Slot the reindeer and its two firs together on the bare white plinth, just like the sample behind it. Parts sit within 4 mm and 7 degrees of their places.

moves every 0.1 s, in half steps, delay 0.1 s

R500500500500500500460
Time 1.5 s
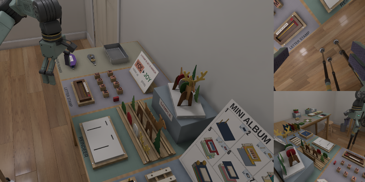C541 R434641436502600497471498404120e375606502

R506502500500500500460
R516504502500500500460
R537506504498506499460
R562510507494516498460
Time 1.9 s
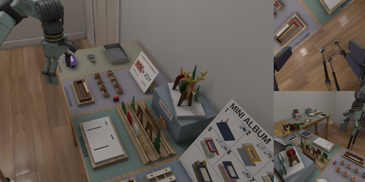C541 R438641436502600497470497405103e378606501

R587514509490528494460
R605518512486538488460
R616518512483548484460
R616518512481554482460
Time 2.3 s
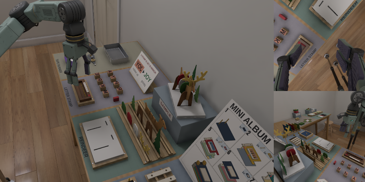C541 R459644439506599485445491417066e390617500

R620522511483556478460
R620522511483556474463
R620522511484552474500
R618524512488544476500
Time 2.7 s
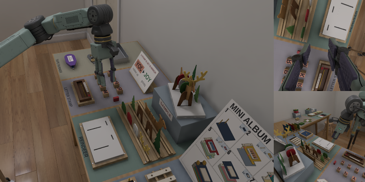C541 R485649441511594469416493447030e403629495

R607528512491532479500
R591530510495520485500
R562526507
R533522503500502496500
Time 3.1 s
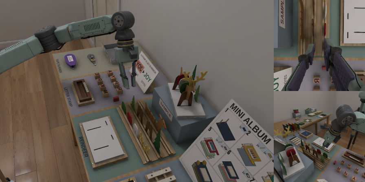C541 R503655443514592462408498462020e412632488

R514516501
hold
R500500500
hold
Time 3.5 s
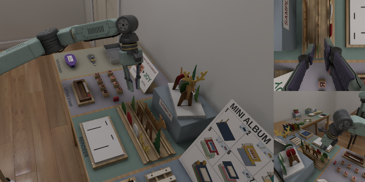C541 R506657443515591462407500462020e414634486

hold
R501510503
R501526503
R502542505
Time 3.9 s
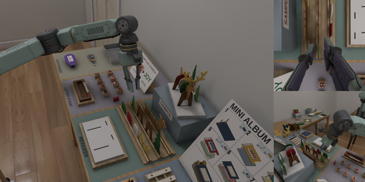C541 R506660444515591462407500462020e414635486

R502550505
R502554505
R501556503
R500554500
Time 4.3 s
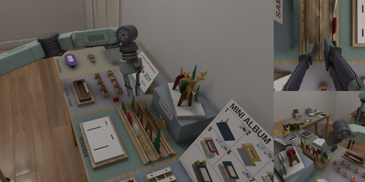C541 R506671445515591462408500462020e413641488

R500548500
R500536500
R500528500500500500480
R500514500
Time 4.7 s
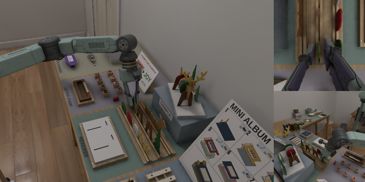C541 R506680444515591462407500462020e412646489

hold
hold
hold
hold
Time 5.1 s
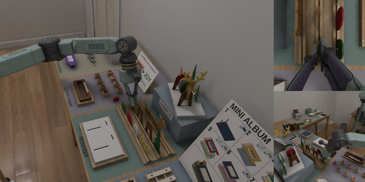C541 R506680444515591462407500462003e412646490

hold
hold
hold
R500492500
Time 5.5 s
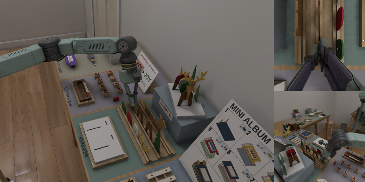C541 R506680444515591462407500462002e412646490

R500482500
R498460495
R494436487
R482430465501500498500
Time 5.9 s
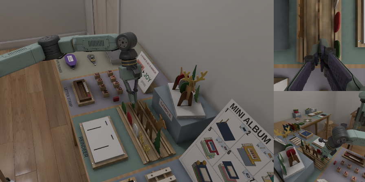C541 R506672443516591462408500462002e412642489

R469440436501500496500
R458456410500500494500
R452476395500500494500
R447498389502500494500
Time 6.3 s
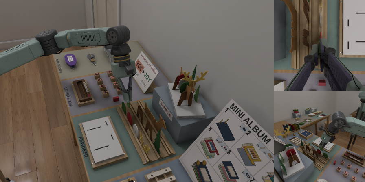C541 R497662425520591464408505461002e411637490

R447516389503500493500e507506494
R453532402502500494500e509518493
R462548418501502496500
R474550447499502497500
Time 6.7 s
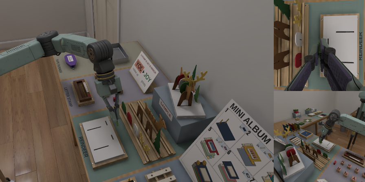C541 R487668404524591466408510462002e413639488

R488540476499500497500
R498524495
hold
hold
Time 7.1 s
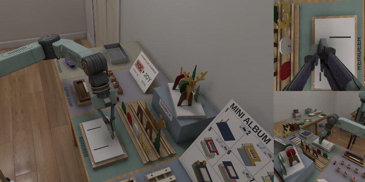C541 R486674401525591465408511462002e413643488

hold
R500500500
R500504500501500503500
R500506500
R500506500
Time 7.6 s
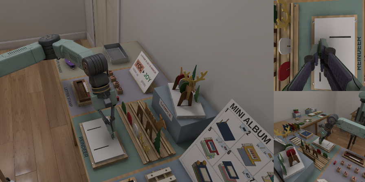C541 R486675401524591466408510462002e413642488

R498506499
R496506499
R494504498
R494502498
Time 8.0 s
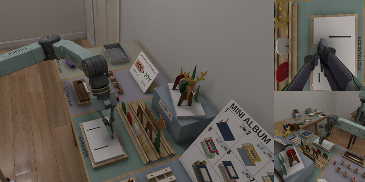C541 R485676401524591466408510462002e413643488

R496502499499500502500
R500502500497500507500
R504504500496500511500
R506506500495500513500
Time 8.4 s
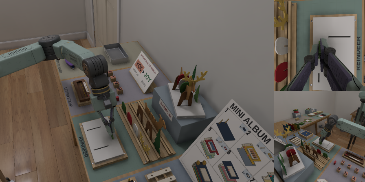C541 R485676401521591465408506462002e414644487

R506506502496500511500
R506508502497500507500
R504510501499500504500
R502512501499500502500
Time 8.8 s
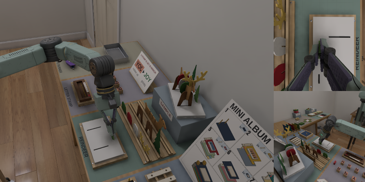C541 R486678401515591462408499462002e415645486

R502510501
R502504501
R502500501
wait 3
R500500500500500500511
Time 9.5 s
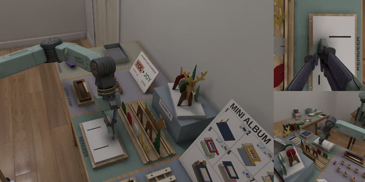C541 R486678401515591462408499462002e415645486

hold
hold
hold
hold
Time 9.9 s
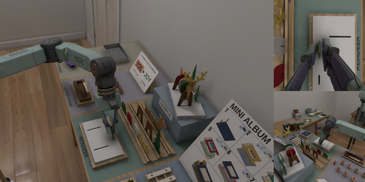C541 R486678401515591462408499462017e415645486

R500494500
R500482500
R500462500
R500438500
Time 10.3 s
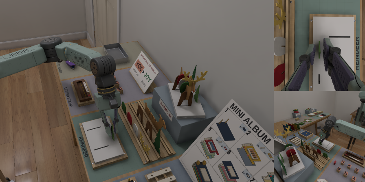C541 R486677401515591462408499462017e415644486

R503424499
R507418499
R526426493
R553436485
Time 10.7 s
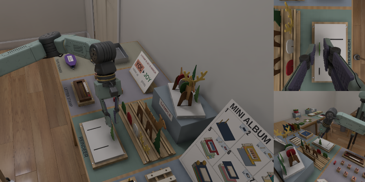C541 R488659401515591462408499462017e418634481

R582450479499500497500
R597464474497500497503
R606478471497500497500
R613490470
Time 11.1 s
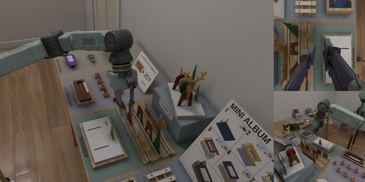C541 R506649396515591460407499462019e428627463

R604502472497498497500
R589512477
R561518488
R533522492
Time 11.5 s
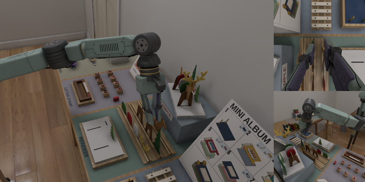C541 R526649391515590459407498462020e434624437

R516518498
R506510502501500496500
hold
hold
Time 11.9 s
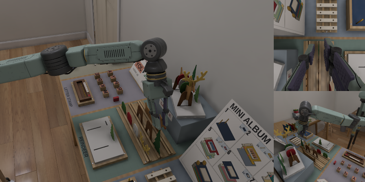C541 R528652390517590459408500462020e435625437

hold
R503518499
R503538499
R500552500
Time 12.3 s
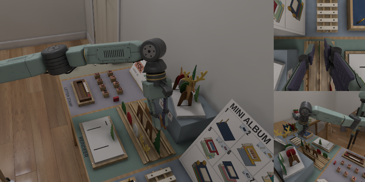C541 R529655390517590459408500462020e435627438

R500556500
R500558500
R502560501
R500554500
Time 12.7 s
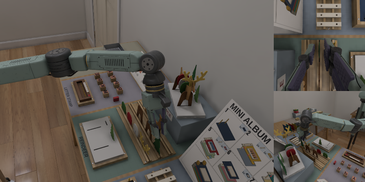C541 R529667390517590459408500462020e435635444

R500548500
R499534502
R500524500499500502480
hold
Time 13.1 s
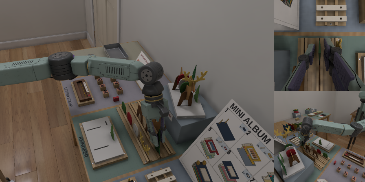C541 R529676390517590459408500462020e435639446

R498504499500500500500
hold
R500500500
hold
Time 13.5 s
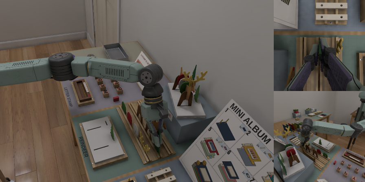C541 R529677390517590459408500462003e435639446

hold
hold
R500498500
R500490500
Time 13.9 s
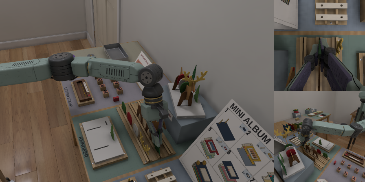C541 R529677390517590459408500462002e435639446

R500478500
R500456500
R497436503
R484426509
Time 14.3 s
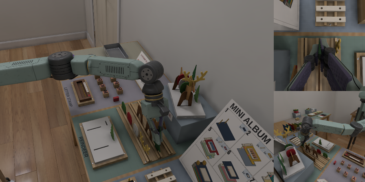C541 R529670390517590459408500462002e435635444

R467428519
R444446533501500498500
R424464545501500496500
R410486552502500494500e446516625
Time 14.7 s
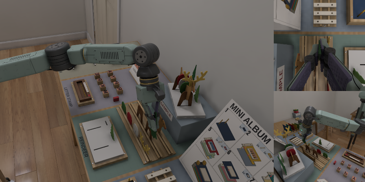C541 R519657395519590460408502461002e429630461

R403504554502500494500
R401518555502502494500
R400526557502502494500
R405536555503502497500
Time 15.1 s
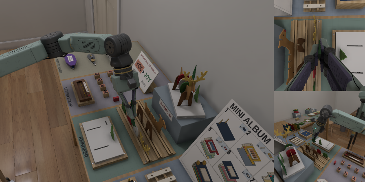C541 R499658407525589462408509461002e415635485

R408542552503500499500
R423544542
R437544533
R464538520
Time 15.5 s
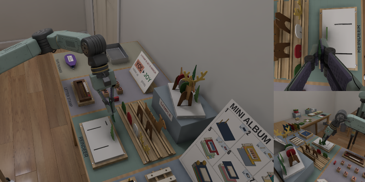C541 R481666417526589463409511461002e401642499

R486526507
hold
R500504500
hold
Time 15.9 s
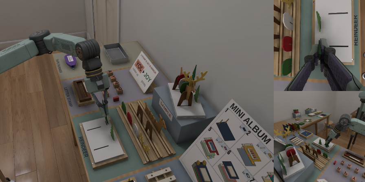C541 R478671418525589463408510461002e399644500

hold
R500502500
R499506502
R499508502
R500508500
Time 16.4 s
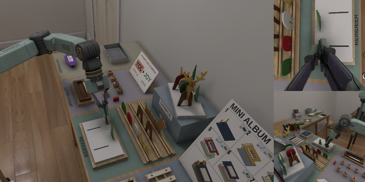C541 R478672419526589463408510461002e399645500

R498506499
R496504499
R494504498
R494504498
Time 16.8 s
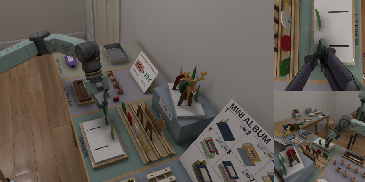C541 R477673418526589463408511461002e399645500

R496504499499500504500
R502504501496500509500
R506504502496500511500
R508506501495500513500
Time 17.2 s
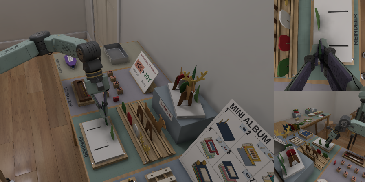C541 R478673419522590461408506461002e400646500

R508508501496500511500
R506512502497500507500
R504510501499500504500
R502510501
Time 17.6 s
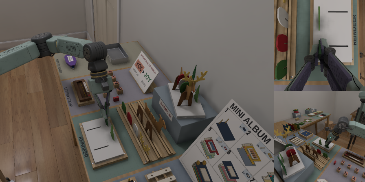C541 R479675419517590459408500461002e401647498

R502510501
R502504501
R502502501
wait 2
R500502500500500500511
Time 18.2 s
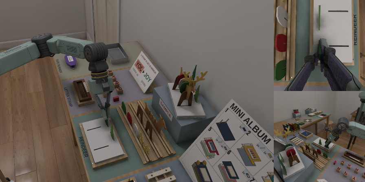C541 R479675419516590459408499461002e402647498

hold
hold
hold
hold
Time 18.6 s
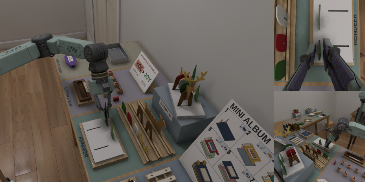C541 R479675419516590459408499461017e401647498

hold
R502494501
R500484500
R500466500
R500438500
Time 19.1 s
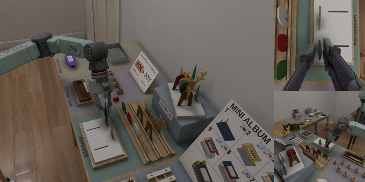C541 R479673419516590459408499461017e402645498

R500416500
R500408500
R504416500
R516438502
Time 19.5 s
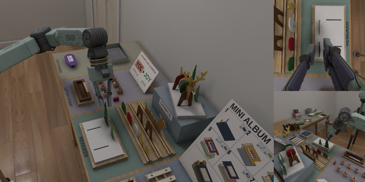C541 R479655419516590459408499461017e404634495

R538468508
R567496516
R593516522503500499503
R604534524504500500500
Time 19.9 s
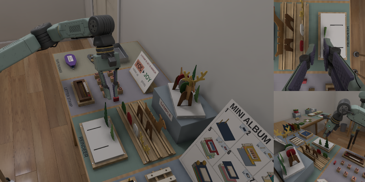C541 R490650422516590459408499462017e411631489

R602544526504500500500
R588550522
R569550517
R541542510
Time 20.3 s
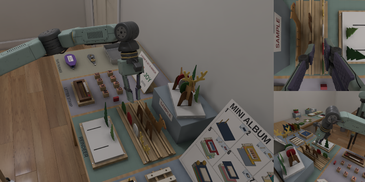C541 R510659426515591461407499462020e420634478

R516528504
R504512501
hold
hold
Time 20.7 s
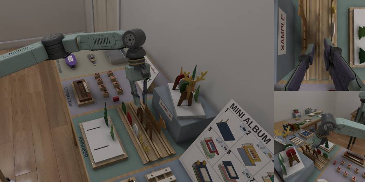C541 R513664427516591461408500462020e421635477

R500514500
R500526500
R500536500
R501538503
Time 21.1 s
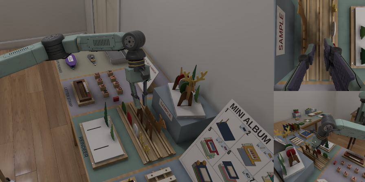C541 R513667427516591461408500462020e421638478

R499538502
R500534500
R501526498
R500516500500500500480
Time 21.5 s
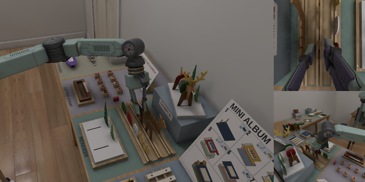C541 R513675428516591461408500462020e420642479

R500508500
R500502500
hold
hold
hold
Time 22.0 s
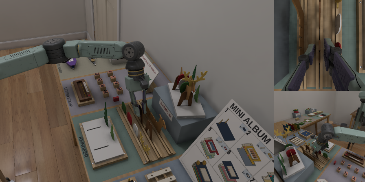C541 R513677427516591461408500462020e420642480

hold
hold
hold
hold
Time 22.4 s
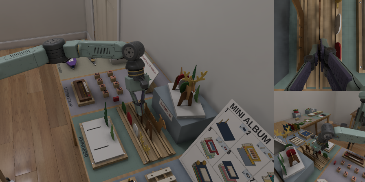C541 R513677427516591461408500462003e420642480

hold
hold
hold
R500492500
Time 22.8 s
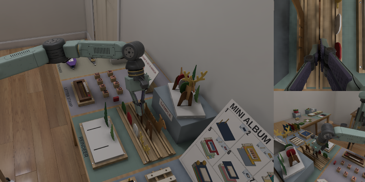C541 R513677427516591461408500462003e420642480

R500478500
R498454499502494501500
R494430498503484499500
R480406492501470498500e481456516
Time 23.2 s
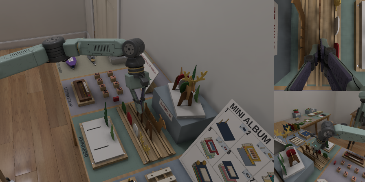C541 R513670427517591462409500459003e420637479

R461396484501456498500e471446525
R444400478503444497500e460434529
R428408469503436497500
R416430467503436499500
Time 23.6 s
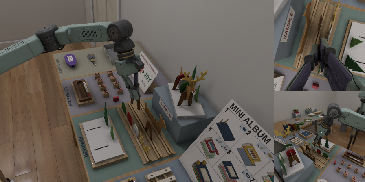C541 R503648423532591473429504429003e411623485

R409448464503434499500
R403474461504432501500e472446500
R402498461504432501500e491466490
R415534466503436503500e501478486
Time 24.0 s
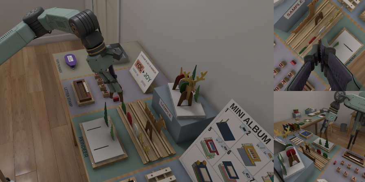C541 R483639415542591494472507404003e405611486

R429564474503438503500e521502480
R447594481503440503500e535522477
R467610487503446503500e536522475
R483602495503456503500e530518478
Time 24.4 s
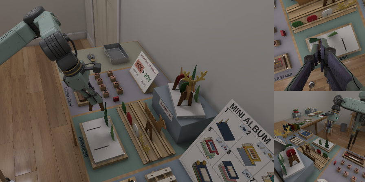C541 R470654410539591515516509402003e410613482

R494582500502468501500
R500552500500484500500
R500530500499494502500
R500512500
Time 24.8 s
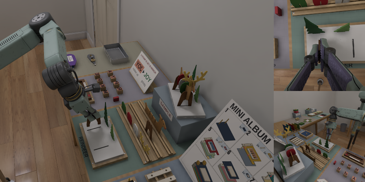C541 R468670410534591523535511407003e414616480

hold
R500500500
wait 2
R500504500501498498500
R500508500
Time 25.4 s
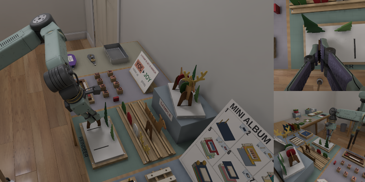C541 R468671410534591523535511407003e414616480

R500508500
R500506500
R501504498
R502504494
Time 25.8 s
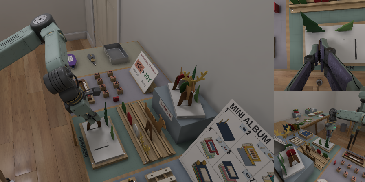C541 R468672410534591524536511407003e414617479

R502504494
R502504494500498500500
R502506494498496499500
R501506496498494499500
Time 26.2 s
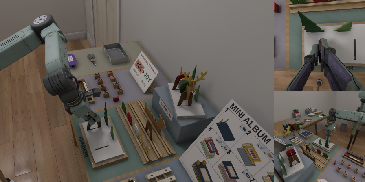C541 R468672409534591525537511408003e415616478

R499504502495496496500
R498502506491498494500
R497504507490500494500
R497506507490500494500
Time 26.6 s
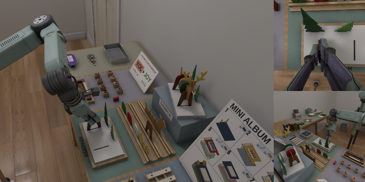C541 R468673410537591521539505408003e413618481

R497508507491500496500
R498508506494500498500
R499510504
R499510502
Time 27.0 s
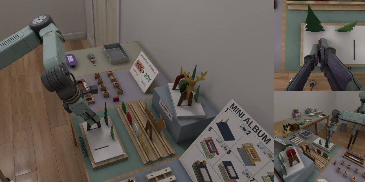C541 R467674411539590517539500408003e411620485

hold
R500502500
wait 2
R499502502500500500511
hold
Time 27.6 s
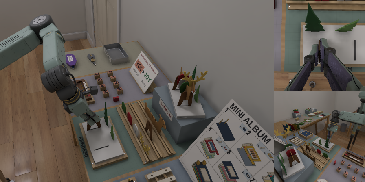C541 R467674411539591517539500408003e411620485

hold
hold
hold
hold
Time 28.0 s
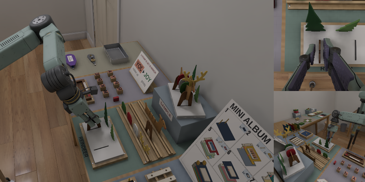C541 R467675411539591517539500408017e411620485

R503496499
R501486498
R500468500
R500440500
R506420500500506500500
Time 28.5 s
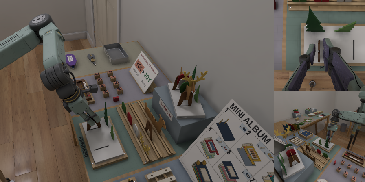C541 R467670411539591517539500408017e410617484

R520418499500524500500
R539430498500542500500
R564448495500556500500
R579468495500562500500
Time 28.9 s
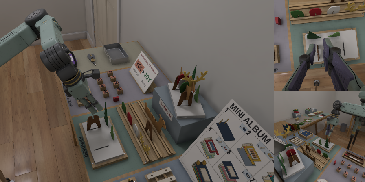C541 R473653410542591508517500402017e408615485

R582488494500564500500
R578500494501566498500
R576508494499566497500
R576512494499566497503e533552481
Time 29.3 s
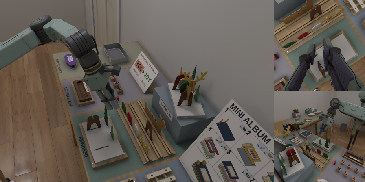C541 R491651409540591488470500405017e413624484

R576516494499568497500
R576522494501568498500
R579526495501566498500
R580532493501560498500
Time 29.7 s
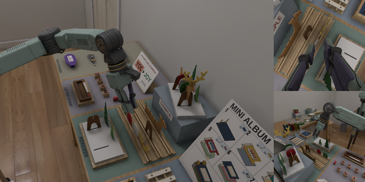C541 R507654408529591469428500431020e423632474

R571538494499550497500
R555538496499538497500
R533530498501522498500
R514520497503510499500
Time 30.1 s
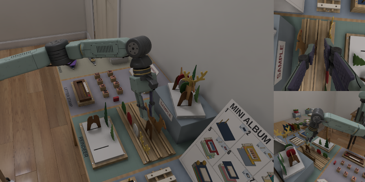C541 R521662407517590460409499459020e430635461

R503510499
hold
hold
R500512500
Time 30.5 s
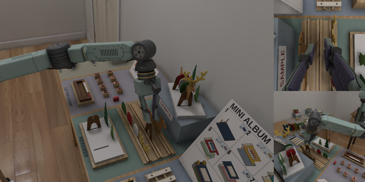C541 R522664407516590460408500462020e431636460

R500526500
R500536500
R500536500
R500536500
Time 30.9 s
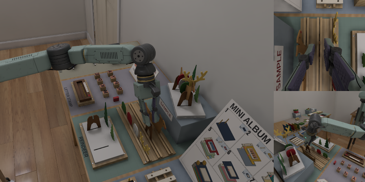C541 R522669407516590461408500461020e430639462

R500536500
R500528500
R500518500500500500480
R500508500
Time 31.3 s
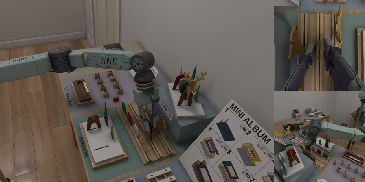C541 R522676407516590461408500461020e430643463

hold
hold
hold
hold
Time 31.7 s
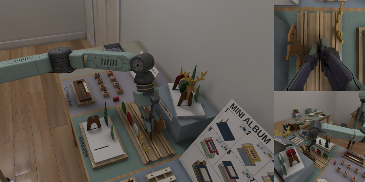C541 R522677407517590461408500461003e430643463

hold
hold
R500498500
R500488500
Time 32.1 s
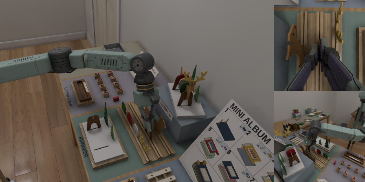C541 R522677407517590461408500461003e430643463

R500474500498498499500
R496452499501488498500
R491434496501476498500
R475424488501460498500
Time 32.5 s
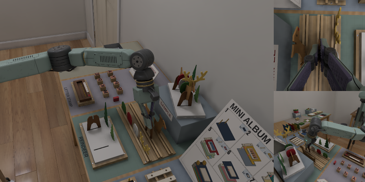C541 R521669407520590462410501456003e429638465

R455426478503444499500
R438446471503436497500e471462540
R433470469503434499500
R429486467503432499500
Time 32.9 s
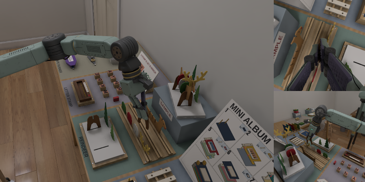C541 R511656402535590475436504424003e423629472

R427498467504432501500
R425510466504430501500
R428520465504430501500
R426528464506430502500
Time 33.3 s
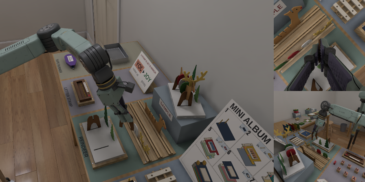C541 R495656395543590498481507402003e422619469

R425538466503434503500
R436548472503444503500
R449554477503454503500
R469544486501470503500
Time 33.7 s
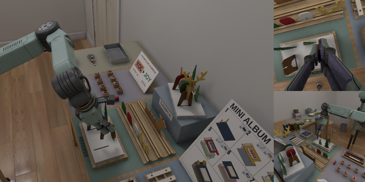C541 R480665388538590519526510404003e426616459

R488530493499486502500e511518489
R498514499
R502506501500498500500
hold
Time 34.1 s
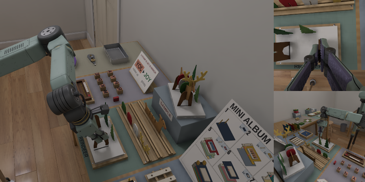C541 R478670387535591523535510407003e427619458

R500500500
hold
R498504499
R498508499
R500508500
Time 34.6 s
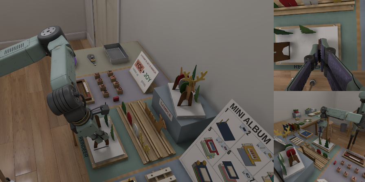C541 R478671387535591524536510407003e427619458

R500506500
R501506498
R501504496
R502504494
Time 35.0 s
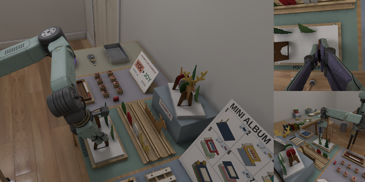C541 R478672386535591524536511407003e428619457

R503504493500498500500
R502504494500496500500
R501504496499494497500
R500504500495496496500
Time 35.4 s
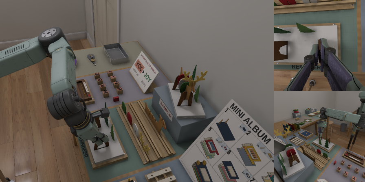C541 R478673386534590526538512408003e428619456

R499504504490498494500
R497506507488500493500
R495506507490500494500
R498506506493500497500
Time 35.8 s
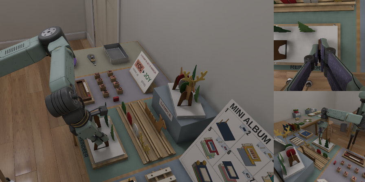C541 R477673387538590520539504408003e426620461

R499508504494500498500
R499512502
R499512502
hold
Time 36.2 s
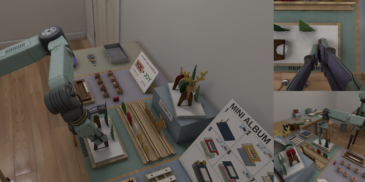C541 R477674387540590517539500408003e426621463

R499502502
hold
hold
R500502500500500500511
hold
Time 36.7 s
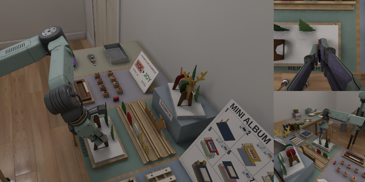C541 R477675387540590517539500408003e426622464

hold
hold
hold
hold
R502496501
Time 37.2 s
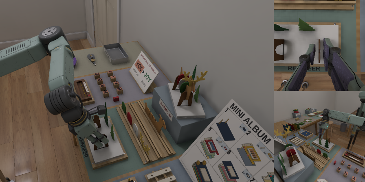C541 R477675387540590517539500408017e426622464

R500488500
R500472500
R500448500
R503430503500504500500
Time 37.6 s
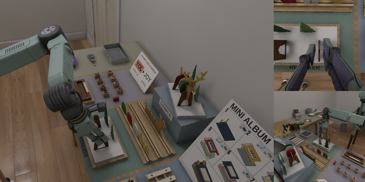C541 R477669387540590517539500408017e425619463

R510424508499514502500
R525430519499526502500
R545452533500538500500
R560472543500550500500
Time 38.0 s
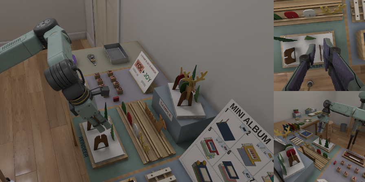C541 R482654392542591509521500402017e421615468

R569492549501556503500
R570504552501562503500
R567514548500562500500
R565518547500564500500
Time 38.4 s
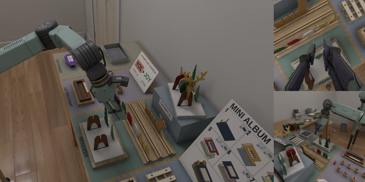C541 R497654402540591491477500403017e419624476

R560522543500562500500
R561526546502564501503
R563530547502564501500
R565534547502564501500
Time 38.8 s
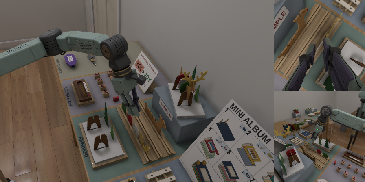C541 R511660412530592474435499424020e422632476

R565538547503560499500
R564544549503556499500
R555544541501544498500
R538538528501528498500
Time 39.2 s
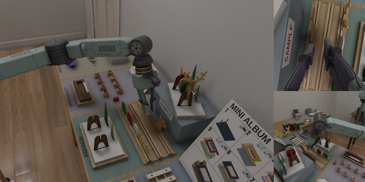C541 R524669422517592464411499455020e429637464

R521528517503514499500
R510516508503506499500
R502506501
hold
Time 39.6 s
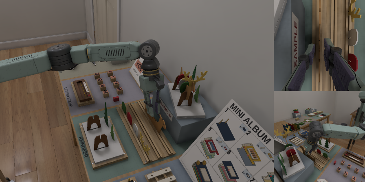C541 R527673424514592464408499462020e431637460

R500500500
hold
R500504500
R500516500
R500528500
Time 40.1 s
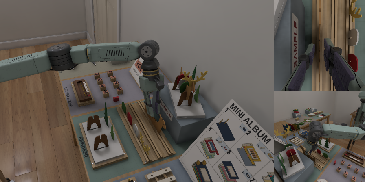C541 R527674424515592464408500461020e431638460

R500534500
R500534500
R500526500
R500518500500500500480
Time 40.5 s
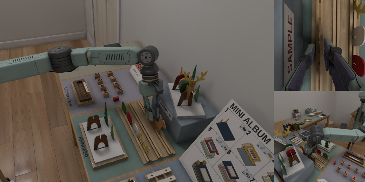C541 R527681424515592464408500461020e430642462

R500508500
hold
hold
hold
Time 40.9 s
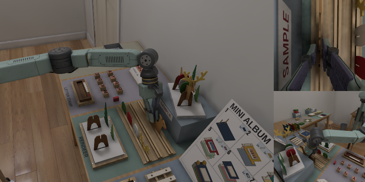C541 R527682424515592464408500461004e430643462

hold
hold
hold
R500496500
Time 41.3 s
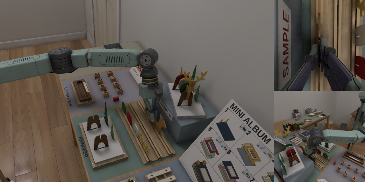C541 R527682424515592464408500461003e430643462

R500486500
R498468499
R495442496
R482418491
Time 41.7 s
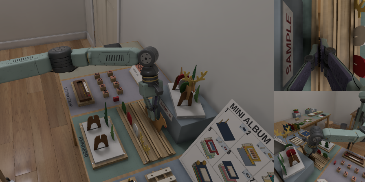C541 R526677424515592464408500461003e430639461

R461402480
R438402473
R420414464501502498500e471478551
R407426457501502496500
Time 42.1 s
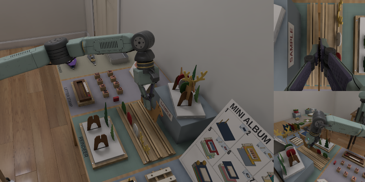C541 R517657420516592465408501461003e425631469

R402440454501500496500
R396452452500500496500
R391466450500502494500
R391486450502502494500
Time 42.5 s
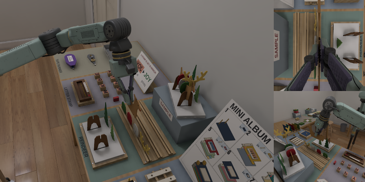C541 R498646411520592466408506461003e419629478

R398512453504500495500
R411538458501500496500
R440558472501500498500
R467562485501500498500e493538517
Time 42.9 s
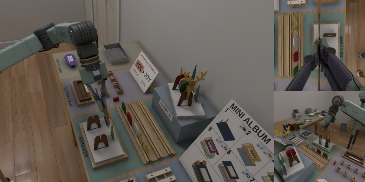C541 R474649400525591469409512461003e412630488

R486548492e499532508
R496526499
R500512500
R500504500
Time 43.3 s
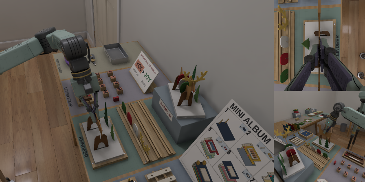C541 R472657399526591469409513461003e411635489

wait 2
R500500500
R500504500501502498500
R500510500
R502512501
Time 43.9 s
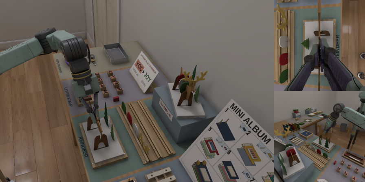C541 R472658399526591469408514462003e411636489

R502510501
R500510500
R498510499
R498512499
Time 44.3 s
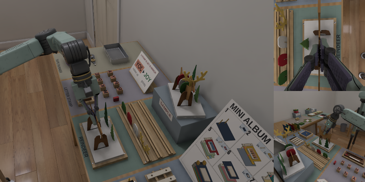C541 R472661399526591469408514462003e411637490

R500512500499500502500
R502512501499500504500
R502512501498500506500
R502512501496500509500
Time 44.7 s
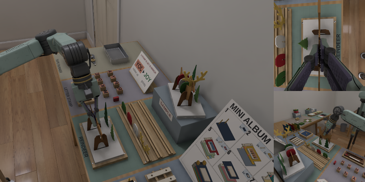C541 R472663399525592468408512462003e411638490

R503512499496500509500
R503512499496500509500
R502510501496500509500
R502510501497500507500
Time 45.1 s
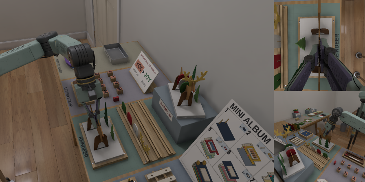C541 R472665399518592466408504462003e412640489

R502512501498500506500
R503512499
R501510498
R500508500
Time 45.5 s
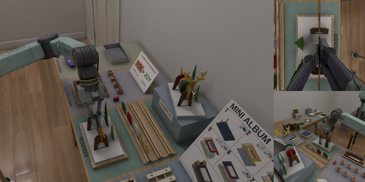C541 R472667399515592465408500462003e412642489

R500506500
R500502500
R501500498500500500500
hold
hold
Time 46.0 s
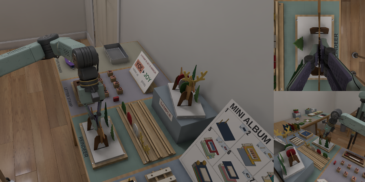C541 R472668399515592465408501462003e412642489

R500500500
hold
R500500500500500500511
hold
hold
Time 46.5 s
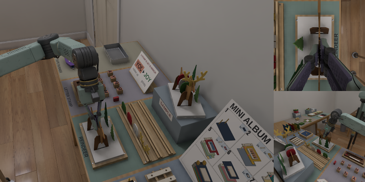C541 R472668399515592465408501462008e412642489

hold
hold
hold
R500496500
R500486500
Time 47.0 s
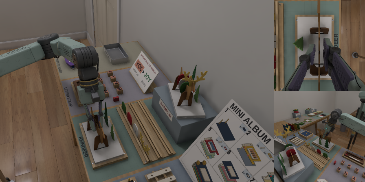C541 R472668399515592465408501462017e412642489

R500470500
R502456501
R509452504
R527464509498500499500
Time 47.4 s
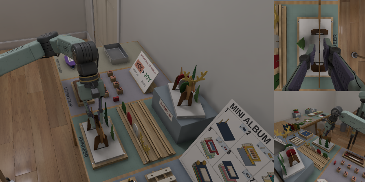C541 R473660399515592465408501462017e413637487

R549484517496500499500
R573504527494500498500
R590518534494500498503
R598530535494500498500
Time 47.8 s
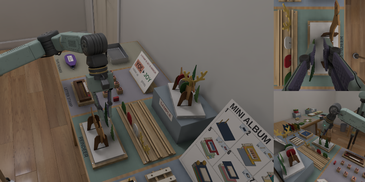C541 R485658404516591462407500462017e416638484

R595540536493500497500
R584546531
R564544523497498497500
R536536512
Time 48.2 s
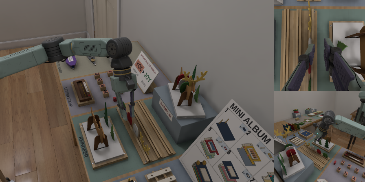C541 R504666411516589458407499462020e421643479

R515524506
R506512502
hold
hold
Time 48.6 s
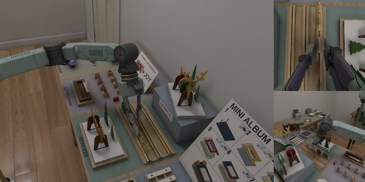C541 R508670412518589458408500462020e421644478

R498510499
R500522500
R500528500
R500526500
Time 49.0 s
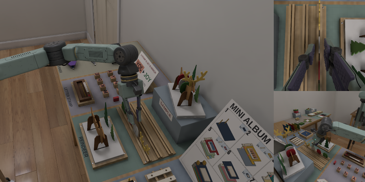C541 R507673412518589458408500462020e421645479

R500522500
R500516500500500500480
R500510500
hold
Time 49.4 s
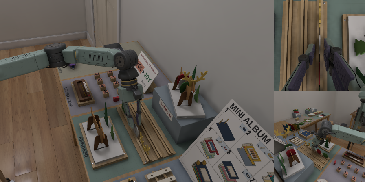C541 R508678412518589458408500461018e420648480

hold
hold
hold
hold
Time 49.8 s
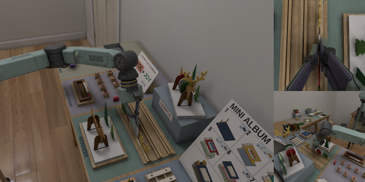C541 R508678412518589458408500461003e420648480

hold
R500496500
R500486500
R498474499500498500500
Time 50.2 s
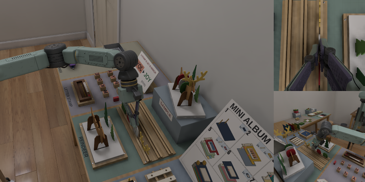C541 R508677412518589458408500461002e420647479

R491454496500486500500
R481438493500470500500e488474514
R468434487500452500500
R457444485500440500500
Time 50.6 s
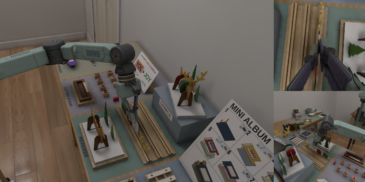C541 R505667411524589461415500448002e418642482

R451452483498436499500
R451460483497434501500
R451468483499434502500
R451472483499436502500
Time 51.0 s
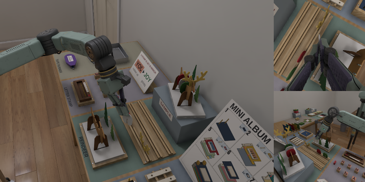C541 R494657407540589477449500414002e413630486

R449474482499434502500
R447474481499434502500
R444476480499434502500e508442464
R438478477500436500500e511446457
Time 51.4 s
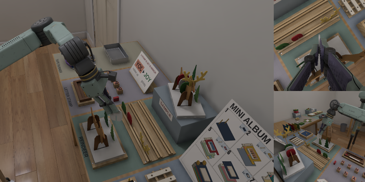C541 R483651403546589498495500400002e413617481

R436482477500442500500
R440490478499452502500
R459502484499468502500
R480512492499484502500
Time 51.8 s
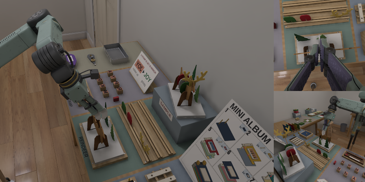C541 R470648398544589516534500406002e414608473

R493512497499494502500
hold
hold
hold
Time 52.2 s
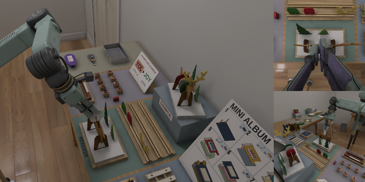C541 R468650398542589517538500408002e415608472

R500502500
R500506500502498501500
R501510498
R501512498
R500512500
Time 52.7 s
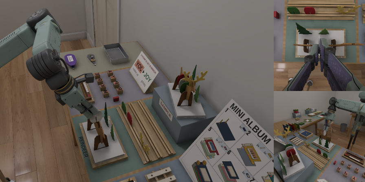C541 R468651398542589519539501408002e415609472

R500510500
R500510500
R500510500
R500512500
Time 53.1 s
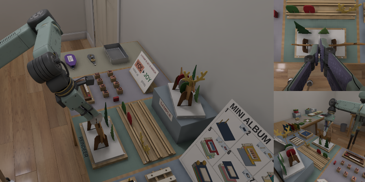C541 R468654398542589519539501408002e416609472

R500512500
R500512500
R500512500
R500512500
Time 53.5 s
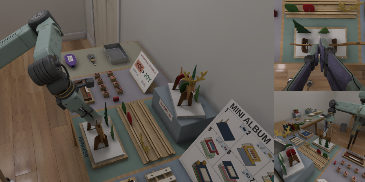C541 R468656398542589519539501408002e416610472

R500512500
R500512500
R500512500
R500512500
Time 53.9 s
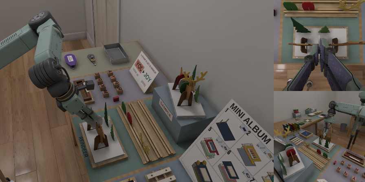C541 R468658398542589518539501408002e416611473

R500512500
R500512500
R500510500
R500510500
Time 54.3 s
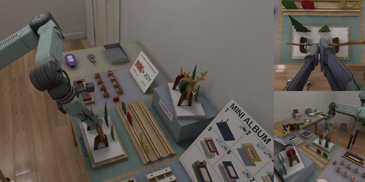C541 R468661398542589518539501408002e417612473

R500512500
R500514500
R500512500
R500508500
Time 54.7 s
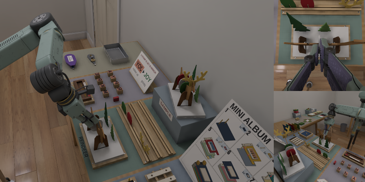C541 R468663398542589519539501408002e417613473

R500502500
R500500500
hold
hold
R500500500500500500510
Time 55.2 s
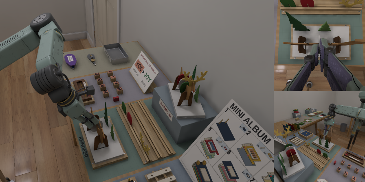C541 R468663398542589519539501408002e417613473

R500500500500500500504
R500494500
R502482501
R504464501500506500500
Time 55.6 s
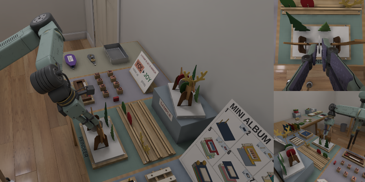C541 R468661398542589518539501408010e417612473

R506446507500514500500
R517442517500526500500
R536460534499542502500
R551484544499556502500
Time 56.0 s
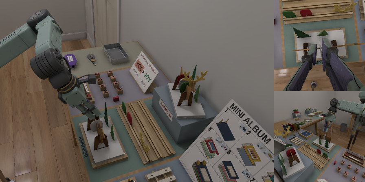C541 R472651401544589510520501402010e412612478

R554506547500564500500e477566562
R551516546500568500500e480576556
R548522543498570499500
R546526542498570499510
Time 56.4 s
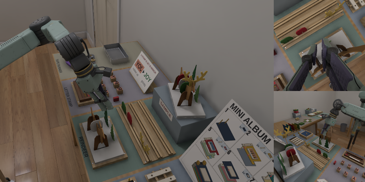C541 R484653411543589487471500404010e408627490

R544528541501570498500
R545530539501570498500
R544536541500568500500
R545542544500566500500
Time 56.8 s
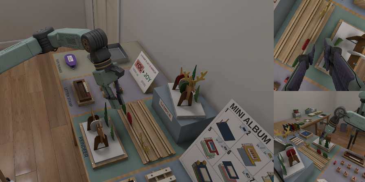C541 R493660420531589467428499431020e408639492

R544548541501560498500
R535544531501548498500
R522536522503530499500
R509524510503514499500
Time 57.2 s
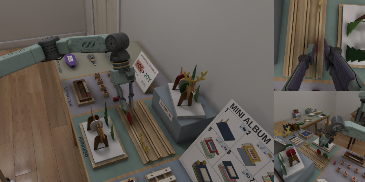C541 R501669427517589458408499460020e413646488

hold
hold
R500500500
hold
R500506500
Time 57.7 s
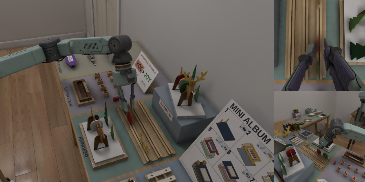C541 R501671428517589458408500462020e413646488

R500514500
R500522500
R500526500
R500526500
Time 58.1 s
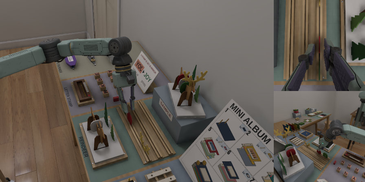C541 R501674428517589458408500462020e412649489

R500520500
R500512500500500500480
R500506500
hold
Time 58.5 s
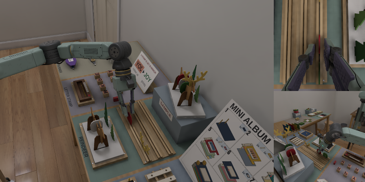C541 R501678428517589458408500462020e412650489

hold
hold
hold
hold
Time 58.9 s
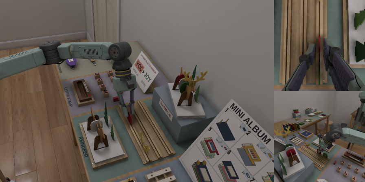C541 R501678428517589458408500462012e412650489

hold
hold
hold
hold
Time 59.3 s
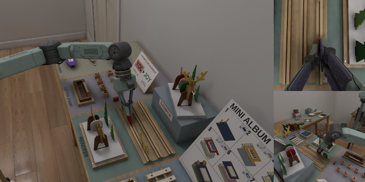C541 R501678428517589458408500462003e412650489

hold
R500496500
R500484500
R498464499500494500500
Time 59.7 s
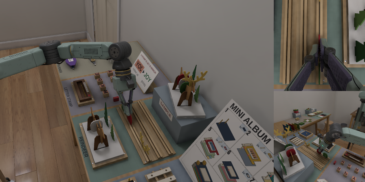C541 R501676428517589458408500462002e412649489

R495442496500480500500
R487430490500464500500
R473430481500448500500e480458518
R464436473500438500500e478460517
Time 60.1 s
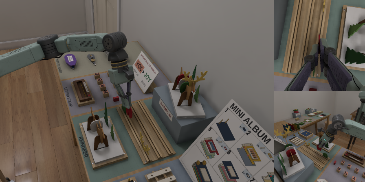C541 R498663425527589464420500440002e410641491

R458448470500436500500e480450512
R454458469499434502500e483444506
R454466469497434501500
R453470466498434499500
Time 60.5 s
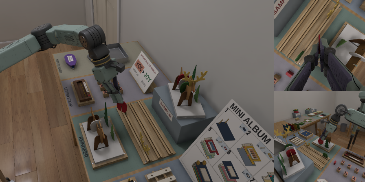C541 R488653419541589481458500409002e406630493

R451476466500434500500
R448478464499434502500
R443480460499432502500
R439486458499436502500
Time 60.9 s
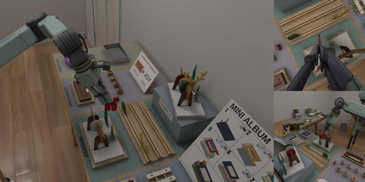C541 R477648411545589502505500400002e407615486

R439494458499444502500e521450448
R448504464499456502500
R470514479500474500500
R487516490500488500500
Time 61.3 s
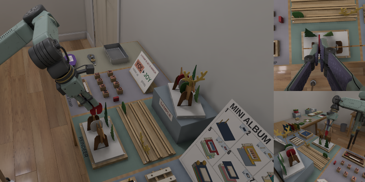C541 R467649404542589517537500407002e410607478

hold
R498502499
hold
hold
R500502500
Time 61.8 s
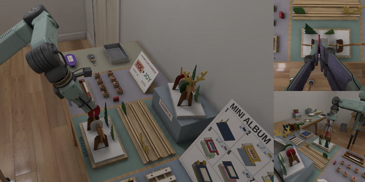C541 R466650404542589517538500408002e410607477

R501506498
R501510498
R500510500
R500510500
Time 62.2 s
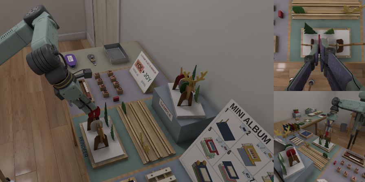C541 R466652403542589517538500408002e411608477

R500510500
R500512500
R500512500
R500512500
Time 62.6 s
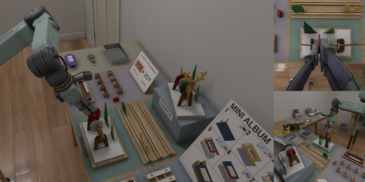C541 R466654403542589517538500408002e411608478

R500512500
R500512500
R500512500
R500512500
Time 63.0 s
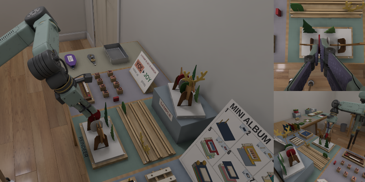C541 R466656403542589517538500408002e411609478

R500512500
R500512500
R500512500
R500512500
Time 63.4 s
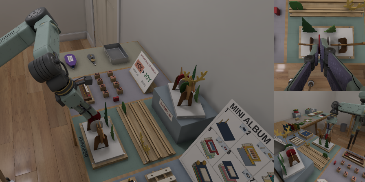C541 R466658403542589517538500408002e412610478

R500510500
R500510500
R500512500
R500514500
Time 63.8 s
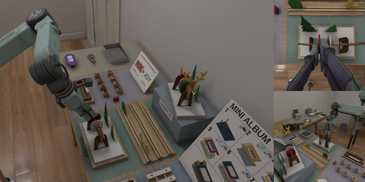C541 R466661403542589517538500408002e412611478

R500514500
R500512500
R500510500
R500508500
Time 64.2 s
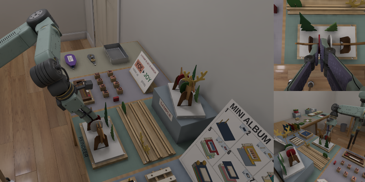C541 R466663403542589517538500408002e412612479

R500502500
R500500500
hold
hold
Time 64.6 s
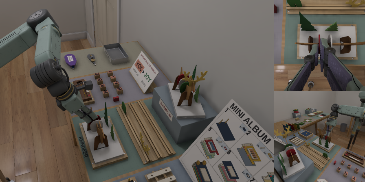C541 R466663403542589517538500408002e412612479

R500500500499500502510
R500500500499500502504
R500496500
R500486500
R502468501500502500500
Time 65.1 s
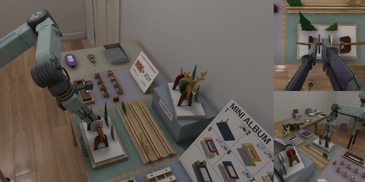C541 R466662403541589517538500408010e412612479

R501446503502510501500
R508432512502520501500
R518434524500532500500e477508532
R531454540498544499500
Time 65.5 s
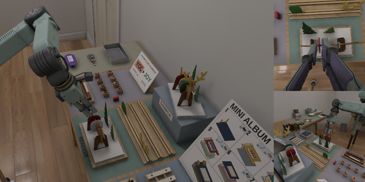C541 R467650405543589513528501404010e408610482

R542478556500556500500
R546498563500560500500
R543514560500562500500
R541524555500564500500
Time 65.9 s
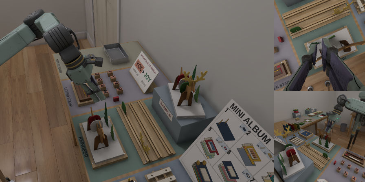C541 R476646417544590494488500401010e402622494

R541530555501566498500
R539534554501564498510
R536536551500562500500
R537544553500564500500
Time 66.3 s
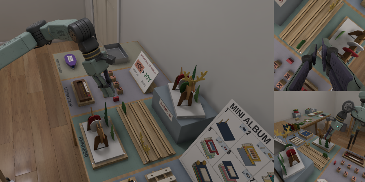C541 R484653429536590474443500418012e400637499

R539552554500564500500
R537556553501560498500
R530554544501548498500
R522548532503534499500
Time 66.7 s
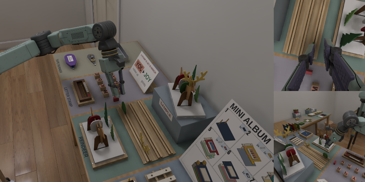C541 R492664440521589460413499451020e403646497

R511536515503518499500
R504522506
R502508501500502500500
hold
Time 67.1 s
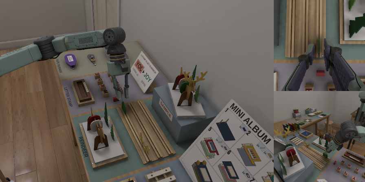C541 R495671443517589459408500462020e405649496

hold
hold
R498508499
R500520500
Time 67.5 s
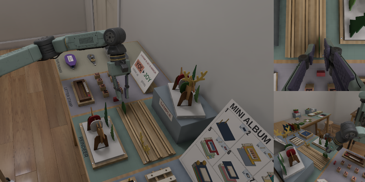C541 R495671443516589458407499462020e405649496

R500526500
R500526500501500498500
R500522500
R499516502500498500480
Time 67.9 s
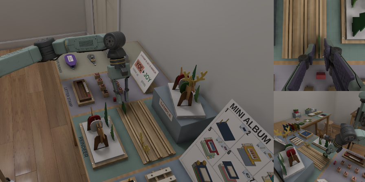C541 R495676443517589459407500462020e404652497

hold
R500502500
hold
hold
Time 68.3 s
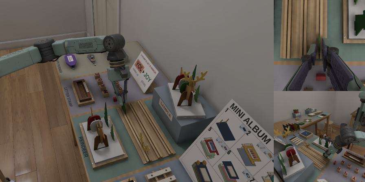C541 R494678443517589459408500461004e403653497

hold
hold
hold
R500498500
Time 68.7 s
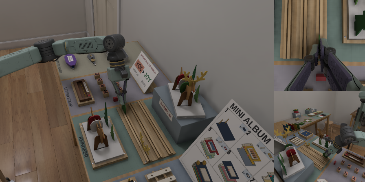C541 R494678443517589459408500461003e403653497

R500490500
R500478500e503496497
R500456500500492500500
R498436495500482500500
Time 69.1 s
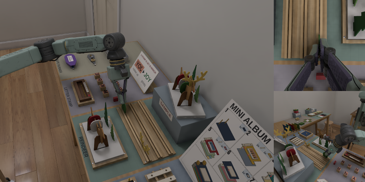C541 R494675443517590459408500461002e404652496

R492416482502466501500
R487410469500452500500
R481416456500442500500
R475432445500440500500
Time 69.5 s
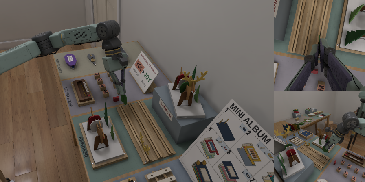C541 R492657439528590466423500436002e402639497

R472446435500438500500
R471462432498438499500
R468472429498436499500e513440473
R468480429498438499500e522440461
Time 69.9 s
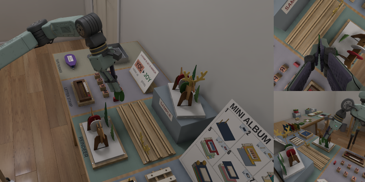C541 R486646424541590483460501408002e403625494

R465488426499438502500e529436449
R463494421499436502500
R461502415500438500500
R459510415498442499500
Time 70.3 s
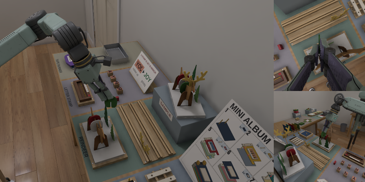C541 R478644408544590503506501400002e410611480

R463518425498452499500
R472522439500466500500
R484522464499480502500
R491520484497490501500
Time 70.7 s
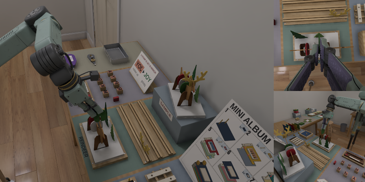C541 R472647394542589516534501406002e416605468

hold
hold
R500500500
hold
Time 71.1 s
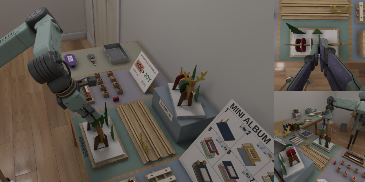C541 R471650392541590517538500408002e417605467

hold
R502504501
R503508499
R501512498
R500512500
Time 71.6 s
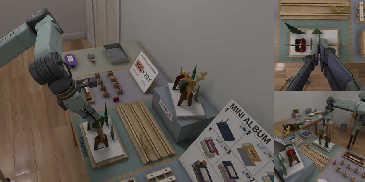C541 R471651392541590517538500408002e417606467

R500510500
R500510500
R500510500
R500512500
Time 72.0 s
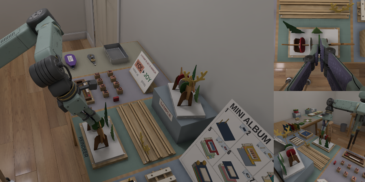C541 R471653392541589517538500408002e417606467

R500512500
R500514500502500501500
R500514500
R500512500
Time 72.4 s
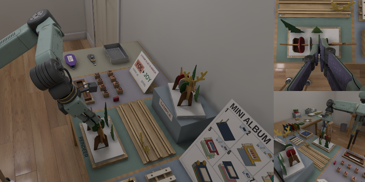C541 R471656392541589518539501408002e418607467

R500512500
R500512500
R500512500
R500512500
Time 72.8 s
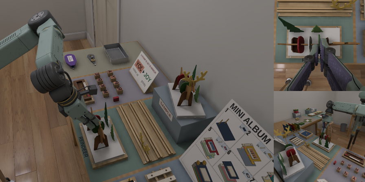C541 R471658392541589518538501408002e418608467

R500512500
R500512500
R500512500
R500512500
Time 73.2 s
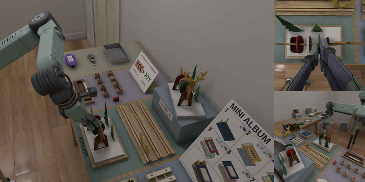C541 R471660392541589518539501408002e419609467

R500512500
R500512500
R500512500
R500510500
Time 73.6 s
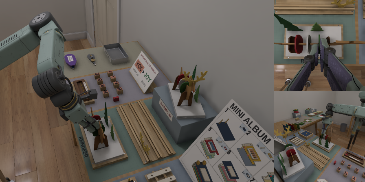C541 R471663392541589518538501408002e419610467

hold
R500502500
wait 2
R500500500499500502510
R500500500499500502504
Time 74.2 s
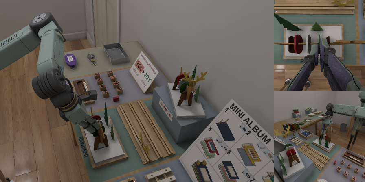C541 R471663392541589518538500408003e419610467

R502494501
R502484501
R500462500e496492499
R500432500
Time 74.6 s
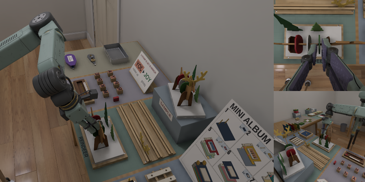C541 R471661392541590517538501408010e419609467

R504410500500510500500
R509396499500530500500
R528410500500546500500
R552436504500552500500
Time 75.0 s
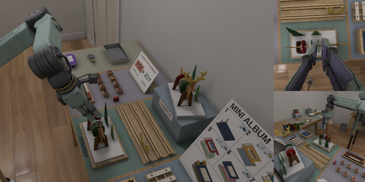C541 R473641392543590511524500403010e415604468

R572472503500558500500
R585502504500564500500
R588522507500568500500
R582536505500568500500
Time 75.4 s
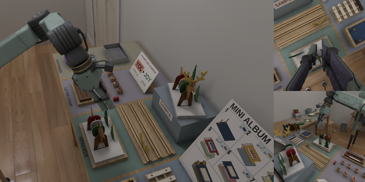C541 R488636393542590491480500402010e419613471

R578548503500568500510
R572556503501568498500
R565566504501568498500
R563580504500568500500
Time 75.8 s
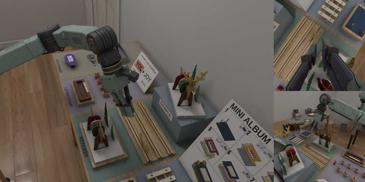C541 R505646393532590472434500425018e425627468

R553584502500560500500
R536584501501548498500
R519566501501532498500
R508542501501518498500
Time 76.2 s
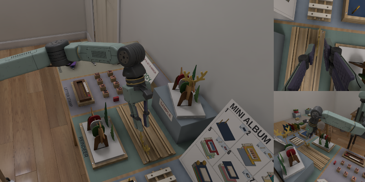C541 R514664394518591461410499456020e430637462

R502522501501508498500
hold
hold
hold
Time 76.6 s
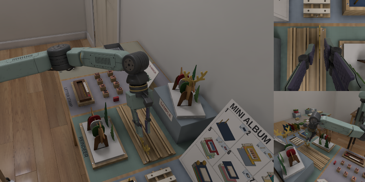C541 R515668394516590461408500462020e430639462

R501514498
R498530499
R500540500
R500544500
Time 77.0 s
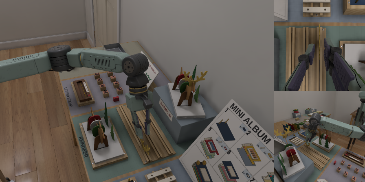C541 R515672394516590461408500462020e430642463

R500544500
R500538500e498528506
R499530502
R500520500500500500480
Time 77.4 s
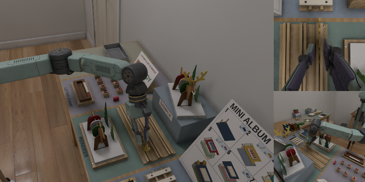C541 R515681394516590461408500462020e430647464

R500510500
hold
hold
hold
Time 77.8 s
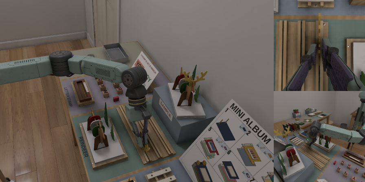C541 R515683394517590461408500462004e429648464

hold
hold
hold
R500498500
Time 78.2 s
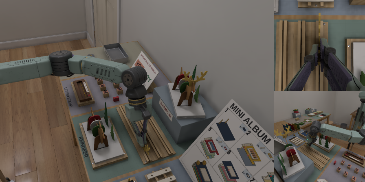C541 R515683394516590461408500462003e429648464

R500488500
R498474499500498500500
R493450497500486500500
R485432494500472500500
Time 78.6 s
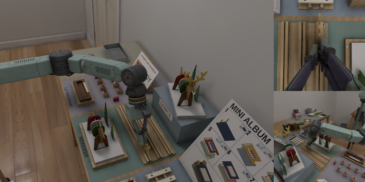C541 R515679394517590461408500460003e429645465

R470424490500454500500
R457424485500440500500
R451436483500436500500
R449444482499432502500e486448507
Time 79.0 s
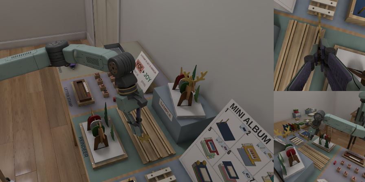C541 R507663391531590470429501430003e425633470

R449450482499432502500
R448452484499432502500
R446456483499434502500
R444458480499432502500
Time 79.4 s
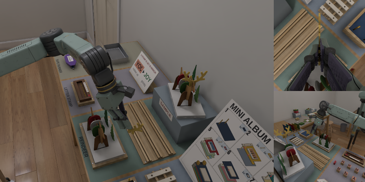C541 R496652388541590488472500404003e424621467

R438458477500432500500
R433458478500434500500
R432462477499444502500
R437472479499454502500e501466460
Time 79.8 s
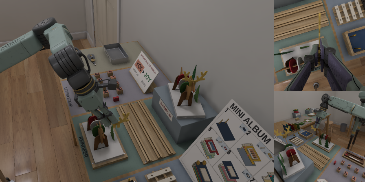C541 R482643383542590509521500402003e423608458

R458492486501472503500
R480508492499486502500
R493510497
hold
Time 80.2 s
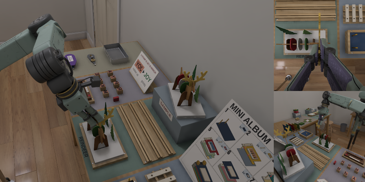C541 R474641380539590516538500408003e423606454

R500502500500500500500
hold
hold
R502504501
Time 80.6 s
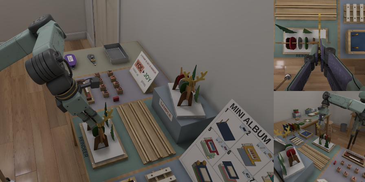C541 R474642380539590516538500408003e423606454

R502508501502500501500
R500510500
R500510500
R500510500
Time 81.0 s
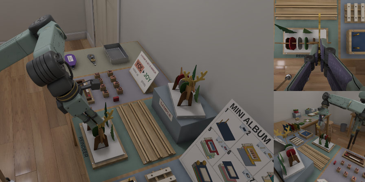C541 R474643380539590517538501408003e424607454

R500510500
R500512500
R500512500
R500512500
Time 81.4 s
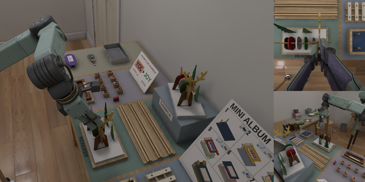C541 R474646380539590517538501408003e424608455

R500512500
R499514502
R499514502
R500512500
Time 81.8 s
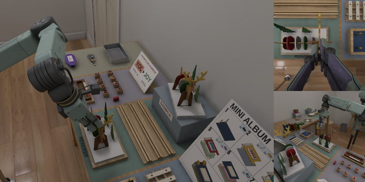C541 R474648380539590517538501408003e424608455

R500510500
hold
R500500500
hold
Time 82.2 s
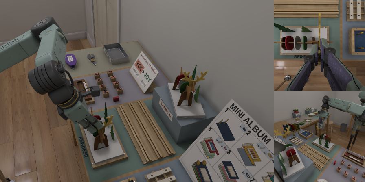C541 R474649380539590517538501408003e424609455

hold
R501500498500500500510
R500500500500500500507
hold
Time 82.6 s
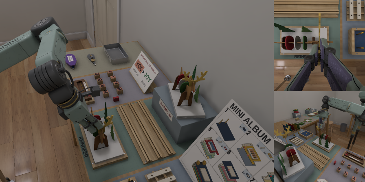C541 R474649380539590517538501408007e424609455

R500498500
R499494497
R495486496
R489470496
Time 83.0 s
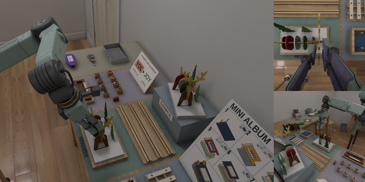C541 R474648380539590517538501408013e424608455

R481450493
R474428490
R468412487
R470406488500500500537
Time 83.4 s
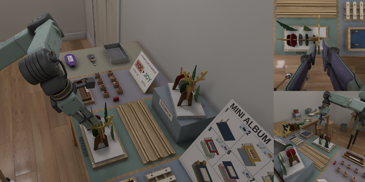C541 R469636378539590517538501408013e421601452

R475408488e483462472
R478420489e487470473
R481434493e493478475
R489452496e497488480
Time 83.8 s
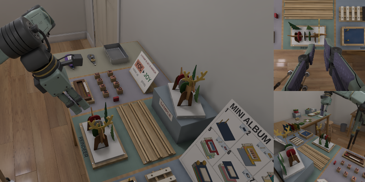C541 R464617376539591517538500408028e418594447

R494472498e501496487
R498486499e500500494
hold
R500500500
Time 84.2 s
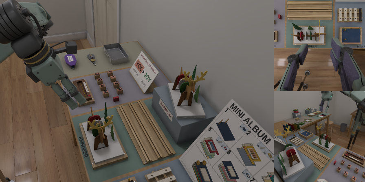C541 R462612375539590517538500408050e418594445

hold
hold
hold
hold
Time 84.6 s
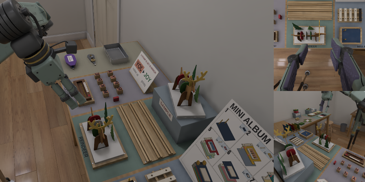C541 R462611375539590517538501408050e418594445

hold
hold
hold
hold
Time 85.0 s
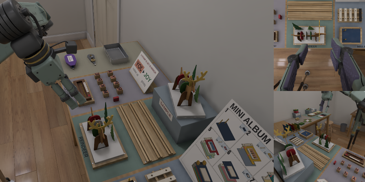C541 R462612375539590517538501408050e418594445

done
